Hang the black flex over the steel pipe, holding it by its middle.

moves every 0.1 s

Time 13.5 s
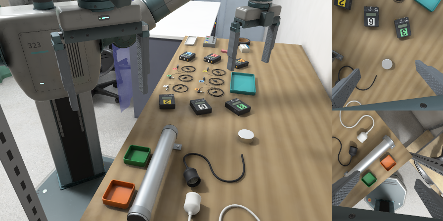C534 R473568361500600500411500455128e390521355 L565585441500600500589500545128e548524525

R498499501 L498499501500500500460
R497496503 L496500496500500500460
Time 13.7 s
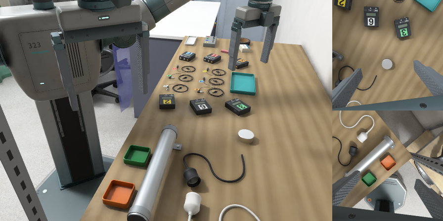C534 R473568361500600500411500455128e390521355 L564586441500600500589500545104e548524525

R494490507 L492503489500501500460
R490482513 L486507478500501500460
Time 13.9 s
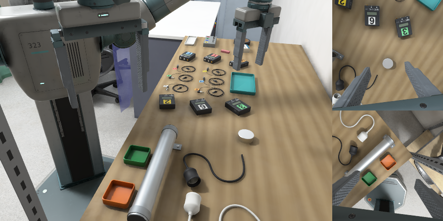C534 R472567363499600500411499455128e390521356 L563586439500600500589500545064e548524524

R485475518e490478510 L479511466500502500465
R481470523e486471514 L474514456500503500500
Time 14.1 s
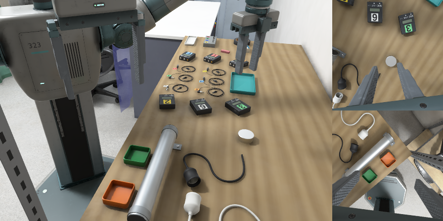C534 R471564365499600500411499455128e388518357 L561588435500600500590500544044e548521520

R478467526e484470514 L470517449500504500500
R476467528e484475512 L468521446499505500500
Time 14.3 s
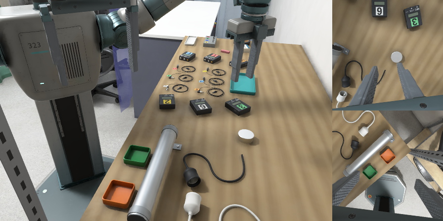C534 R467558370500600499411499455128e385513359 L556591426500600501591500542044e547517512

R474467529e483478510 L467524444499505500500
R472469529e482480509 L467527445499506500500
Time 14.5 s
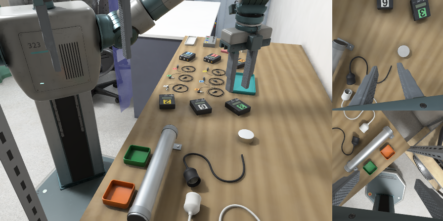C534 R464554373500600499411500455128e383509361 L552594419500600501592500540044e547514503

R470470530 L468529446499506500500
R469471530e478477513 L469533448499506500500
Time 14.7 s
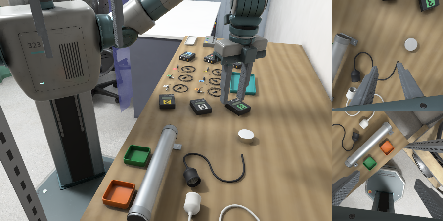C534 R459549377500600499411500455128e379506362 L547599410500600501593499537044e546512493

R468472531e474473517 L470537450498506500500
R467473531e473474517 L473543454498505500500e505520444
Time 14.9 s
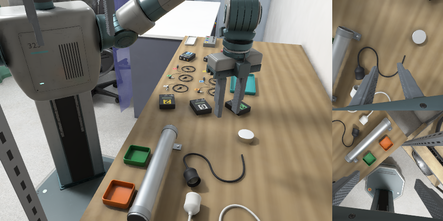C534 R453544383500600499411500455128e375501365 L541606400501600501594499533044e545512483

R466475531e474478514 L475548458498505500500e507526447
R466477529e476483511 L480552466499504501500
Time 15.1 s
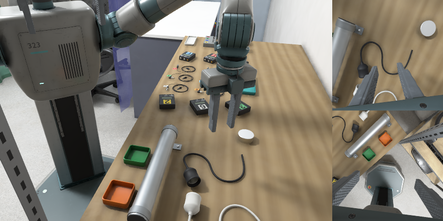C534 R448540388500600499411500455128e370497368 L538614394501600501595499531044e546515475

R467479528e477486509 L484554473499504501500
R470481525e480489508 L489549482
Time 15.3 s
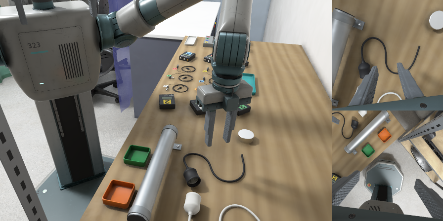C534 R443537392500600499411500455128e366494369 L535623389500600501596500529044e546519467

R474484521 L493541490
R482489515 L496527495
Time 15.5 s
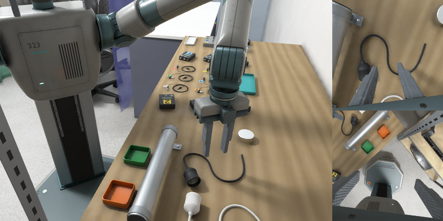C534 R439534396500600500411500455128e363492371 L534629388500600501596500528044e547522463

R489494509 L498515499
hold
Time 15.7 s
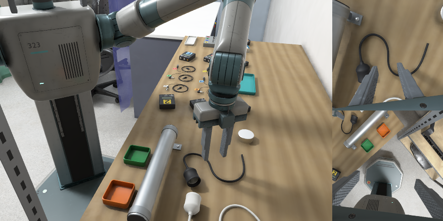C534 R438534397500600499411500455128e362492371 L534631388500600500596500528044e547524462

hold
hold
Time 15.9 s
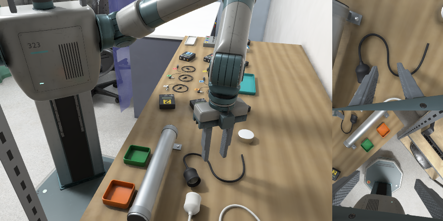C534 R438533397500600500411499455128e362492371 L534632388500600500596500528044e547524462

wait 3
R497499501 L498498500
L497497501
hold
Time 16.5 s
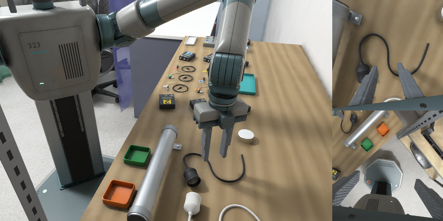C534 R438533397499600500411499455128e361492371 L534632388500600500596500528044e547524462

L498498501
R498499501
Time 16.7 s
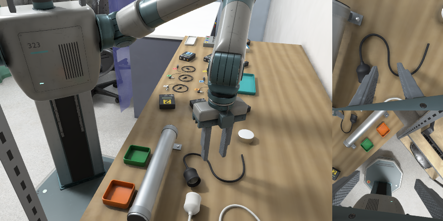C534 R438533397499600500411499455128e361492371 L534632388500600500596500528044e547524462

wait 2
L499500500
L499508500
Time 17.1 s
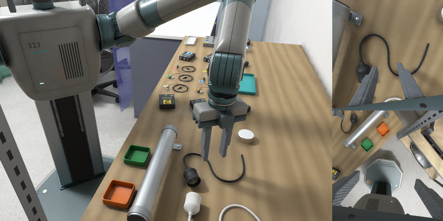C534 R438533397499600500411499455128e361492371 L534632388500600500596500528044e547524462

L500518500500501500500
L501529500500502500500
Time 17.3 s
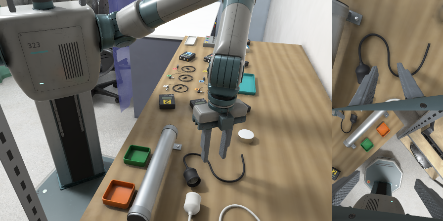C534 R437533397499600500411499455128e361492371 L534634388500600500596500528044e547525461

L501535500
L501534500
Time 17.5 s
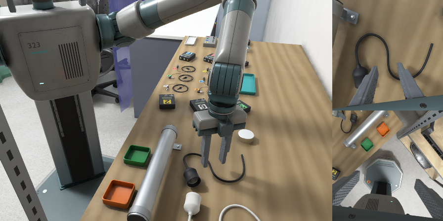C534 R438533397499600500411499455128e361492371 L534638387500600500596500527044e548528459

L500527500
L500516500
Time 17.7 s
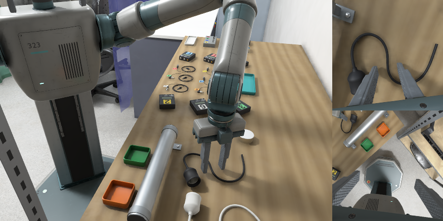C534 R438533397499600500411499455128e361492371 L535645387499600500597500526044e549530457

hold
hold
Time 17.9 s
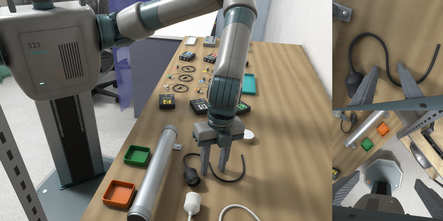C534 R438533397499600500411499455128e361492371 L535647387500600500597500526044e549531456

hold
hold
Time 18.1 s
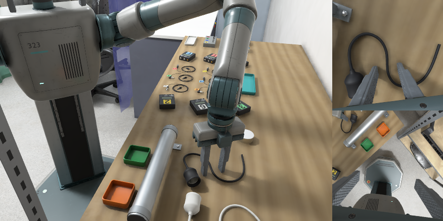C534 R438533397499600500411499455128e361492371 L535647387500600500597500526044e549531456

L499499500500500499460
L499499500500500499460
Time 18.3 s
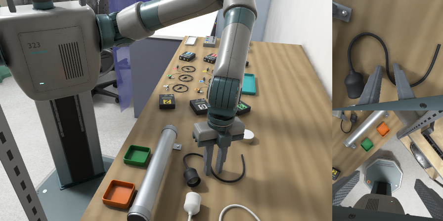C534 R438533397499600500411499455128e361492371 L535647387500600500597500526011e549531456

L499499501500500499474
hold
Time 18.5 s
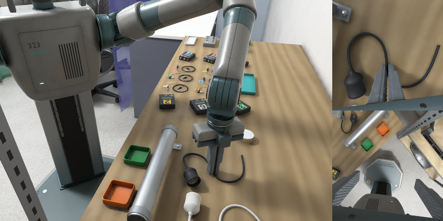C534 R438533397499600500411499455128e361492371 L535647387500600500597500526005e549531456

hold
hold
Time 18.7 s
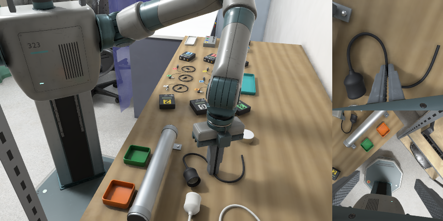C534 R438533397499600500411499455128e361492371 L535647387500600500597500526005e549531456

hold
hold
L500490502
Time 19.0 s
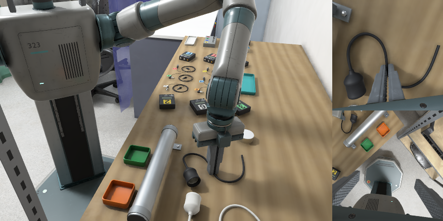C534 R438533397499600500411499455128e361492371 L535647387500600500597500526005e549531456

L502479504500501500500
L505463507500502500500
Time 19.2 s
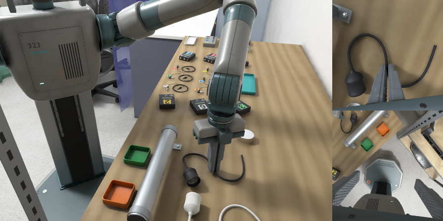C534 R438533397499600500411499455128e361492371 L535645388500600500597500526005e549530457

L507451510500505500500
L509441511500519500500
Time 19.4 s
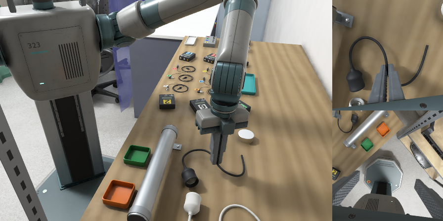C534 R438533397499600500411499455128e361492371 L537636389500600500597500523005e549527462

L510437512500534500500
L510439512501546500500
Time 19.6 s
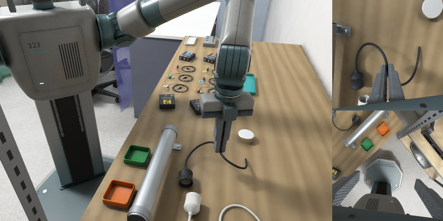C534 R437533397499600500411499455128e361492371 L539626391500600499600500503005e549524467

L509444511501552500500
L508449510501555500500
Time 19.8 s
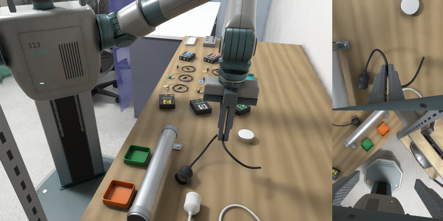C534 R438533397499600500411499455128e361492371 L540617393500600500597500475005e550523473

L507452510501556500500
L507454509500556500500
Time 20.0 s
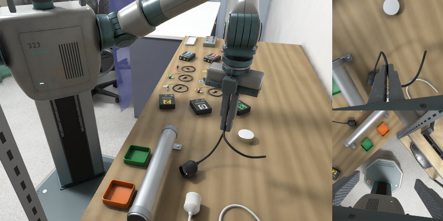C534 R438533397499600500411499455128e361492371 L542610394500600500584500446005e551523476

L506456510500556500500
L505457510500556500500
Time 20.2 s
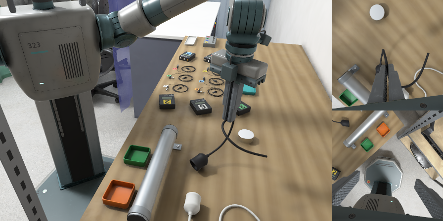C534 R438533397499600500411499455128e361492371 L543603396500600500564500423005e551523479

L502458512500556500500e503502512
L494460515500556499500e503503513
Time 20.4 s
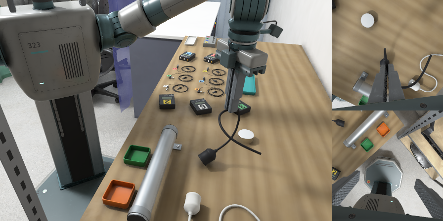C534 R438533397499600500411499455128e361492371 L544598397500600500544500410005e551523482

L487464520500556499500
L475473524500556499500
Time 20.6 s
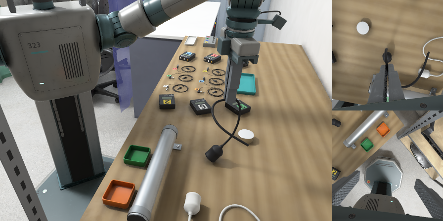C534 R438533397499600500411499455128e361492371 L542592400500600500515500401005e552523485

L466482528501555500500
L457494530501552500500
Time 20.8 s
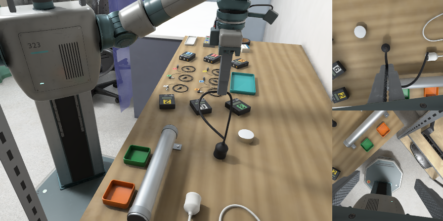C534 R438533397499600500411499455128e361492371 L536588405501600500477500403005e552523488

L453501530501547500500
L457505526500534500500
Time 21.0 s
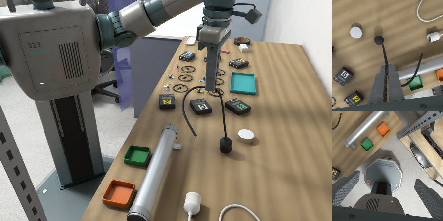C534 R438533397499600500411499455128e361492371 L529589410501600500453500412005e553524491

L465505521
L478503514500508501500
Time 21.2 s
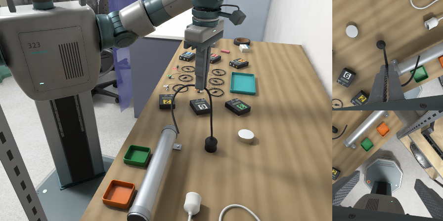C534 R437533397499600500411499455128e361492371 L524590413501600499444500417005e553524492

hold
L494500503
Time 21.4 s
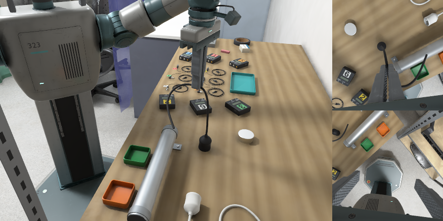C534 R438533397499600500411499455128e361492371 L522590414500600500443500418005e553524493

L497500501
hold
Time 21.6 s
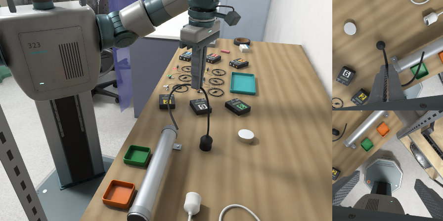C534 R438533397499600500411499455128e361492371 L522590414500600500443500418005e553524493

hold
hold
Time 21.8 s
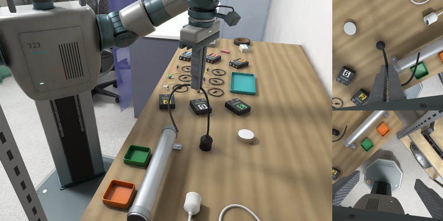C534 R438533397499600500411499455128e361492371 L522590414500600500443500418005e553524493

hold
hold
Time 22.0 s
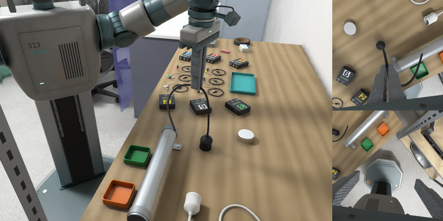C534 R438533397499600500411499455128e361492371 L522590414500600500443500418005e553524493

hold
hold
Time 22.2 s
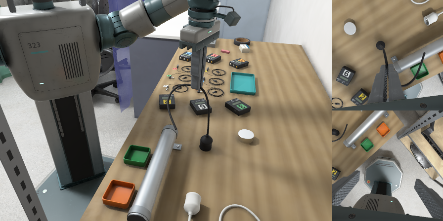C534 R438533397499600500411499455128e361492371 L522590414500600500443500418005e553524493

hold
hold
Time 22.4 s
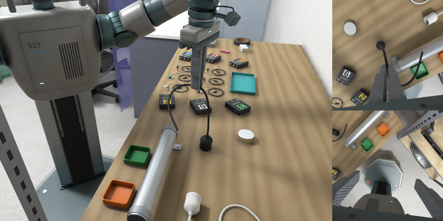C534 R438533397499600500411499455128e361492371 L522590414500600500443500418005e553524493

hold
hold
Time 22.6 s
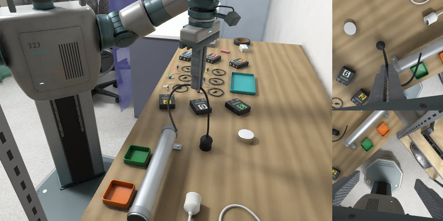C534 R438533397499600500411499455128e361492371 L522590414500600500443500418005e553524493

hold
hold
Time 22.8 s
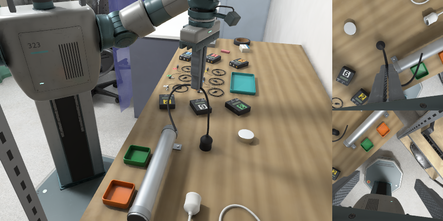C534 R438533397499600500411499455128e361492371 L522590414500600500443500418005e553524493

hold
hold
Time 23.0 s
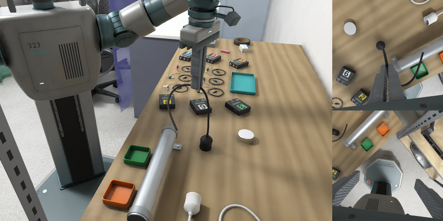C534 R438533397499600500411499455128e361492371 L522590414500600500443500418005e553524493

hold
L491500497500503500500e500501490
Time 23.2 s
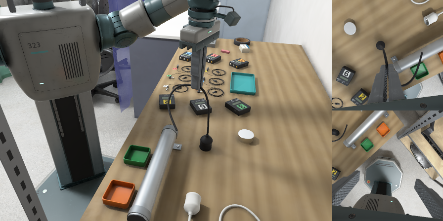C534 R438533397499600500411499455128e361492371 L522590414500600500443500418005e553524493

L482503493500507500500
L469507486500514500500
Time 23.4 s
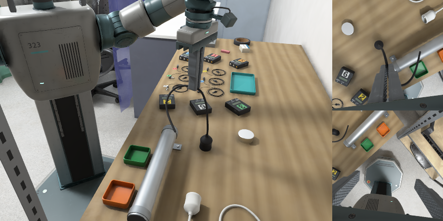C534 R438533397499600500411499455128e361492371 L519591413500600500440500420005e553524491

L459512481500520500500
L452517476500528500500
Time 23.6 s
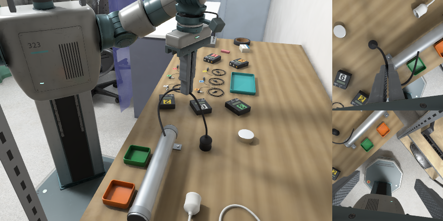C534 R438533397499600500411499455128e361492371 L515592410500600500434500425005e552523486

L450522473500533500500
L453528471500537501500e491503445
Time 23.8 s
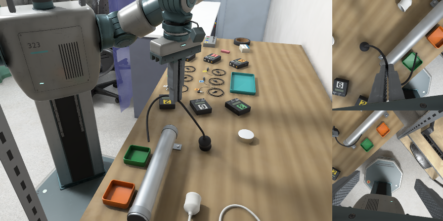C534 R437533397499600500411499455128e361492371 L507596406501600500422501438005e550521478

L456533470500538501500e491510443
L460538469499537501500
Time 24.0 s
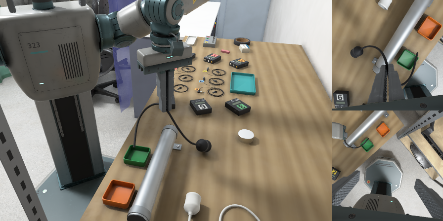C534 R438533397499600500411499455128e361492371 L498602400501600501408501460005e548521469

L463541469499533501500
L472545470499526501500
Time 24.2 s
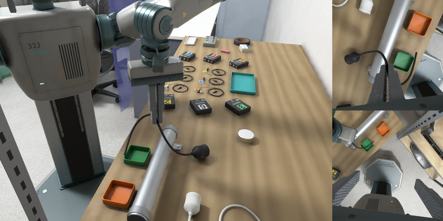C534 R438533397499600500411499455128e361492371 L493609395500600501403500477005e546524460

L484548474499517500500
L501545482499510500500
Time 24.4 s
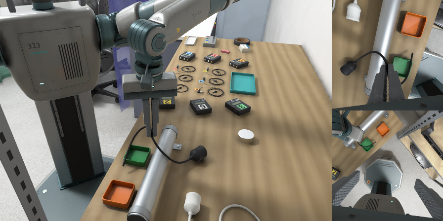C534 R437533397499600500411499455128e361492372 L490615392500600501401500485005e545527453

L515538491e510527492
L521527498
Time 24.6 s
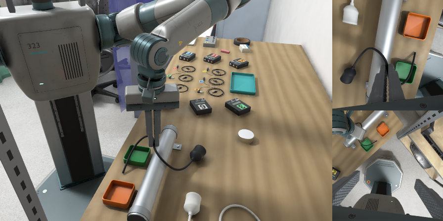C534 R437533397500600500411500455128e361492371 L493623389500600500401500489005e546530450

L521518502
L514510502
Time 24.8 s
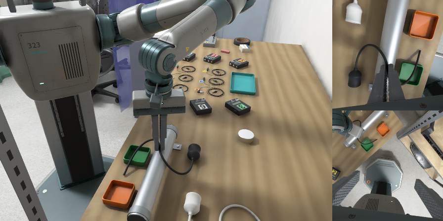C534 R438533397499600500411499455128e361492371 L496626390500600500401500489005e548534452

L507504501
hold
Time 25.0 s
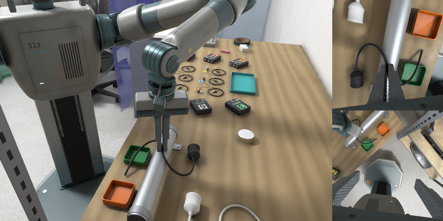C534 R438533397499600500411499455128e361492371 L498627390500600500401500489005e549535453

hold
hold
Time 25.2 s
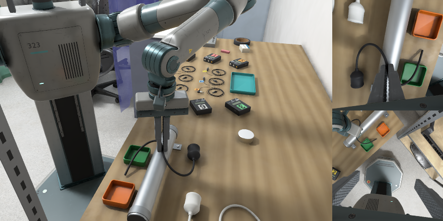C534 R437533397499600500411499455128e361492371 L498627390500600500401500489005e549535453

hold
L499499501500500500540
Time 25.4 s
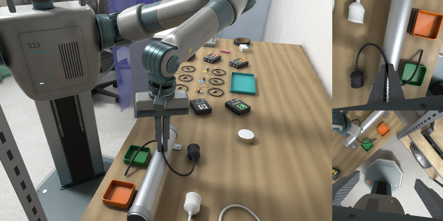C534 R437533397499600500411499455128e361492371 L498627390500600500401500489005e549535453

L499499501500500500540
L499499501500500500536
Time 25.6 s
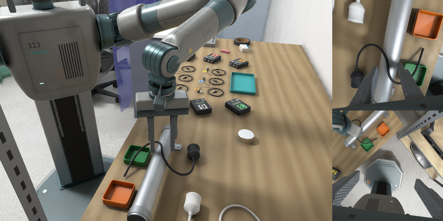C534 R438533397499600500411499455128e361492371 L498627390500600500401500489050e549535453

hold
L499498500
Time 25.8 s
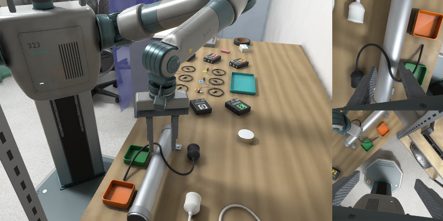C534 R438533397499600500411499455128e361492371 L498627390500600500401500489050e549535453

L499493500
L499486500
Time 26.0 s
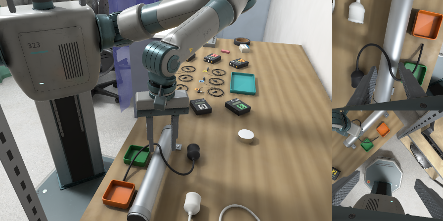C534 R438533397499600500411499455128e361492371 L498626390500600500401500489050e549535453

L498477500
L498467501
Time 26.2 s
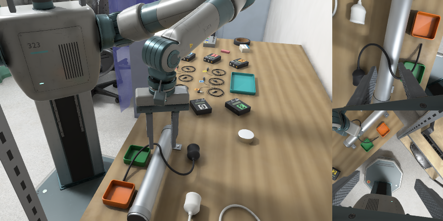C534 R438533397499600500411499455128e361492371 L498622389500600500401500489050e548533454

L499456501
L499448501e494480510
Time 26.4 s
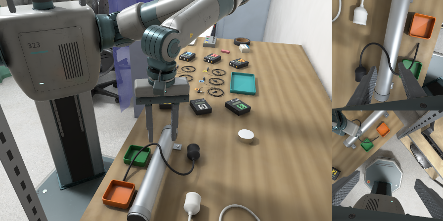C534 R438533397499600500411499455128e361492371 L498615390500600500401500489050e548530455

L499446501e493480509
L498449500e493482507
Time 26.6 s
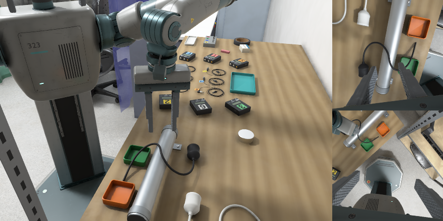C534 R437533397499600500411499455128e361492371 L498607390500600499401500489050e547526457

L499458501
L499468500
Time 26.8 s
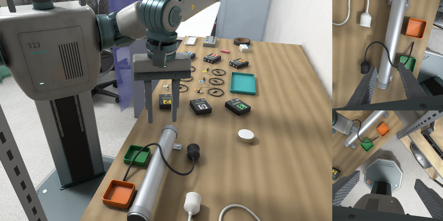C534 R437533397499600500411499455128e361492371 L498600390500600500401500489050e546523459

L499481501
hold
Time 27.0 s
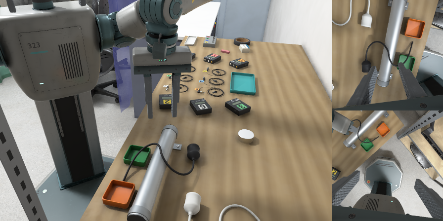C534 R437533397499600500411499455128e361492371 L498597390500600500401500489050e545522460

hold
hold
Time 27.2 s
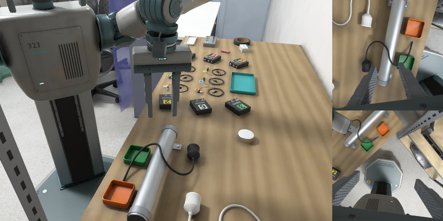C534 R438533397499600500411499455128e361492371 L498597390500600500401500489050e545522460

hold
hold
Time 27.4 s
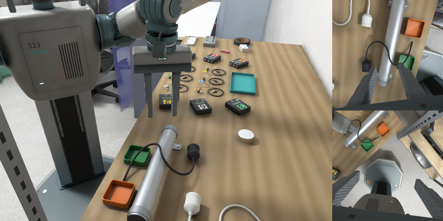C534 R438533397499600500411499455128e361492371 L498597390500600500401500489050e545521460

hold
hold
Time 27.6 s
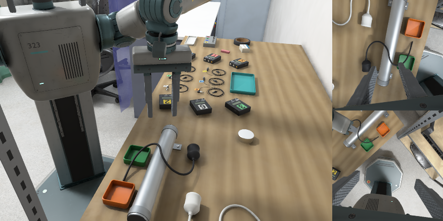C534 R438533397499600500411499455128e361492371 L498597390500600500401500489050e545521460

hold
hold
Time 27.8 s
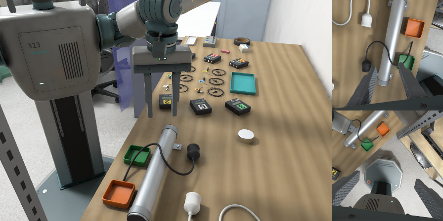C534 R438533397499600500411499455128e361492371 L498597390500600500401500489050e545521460

done
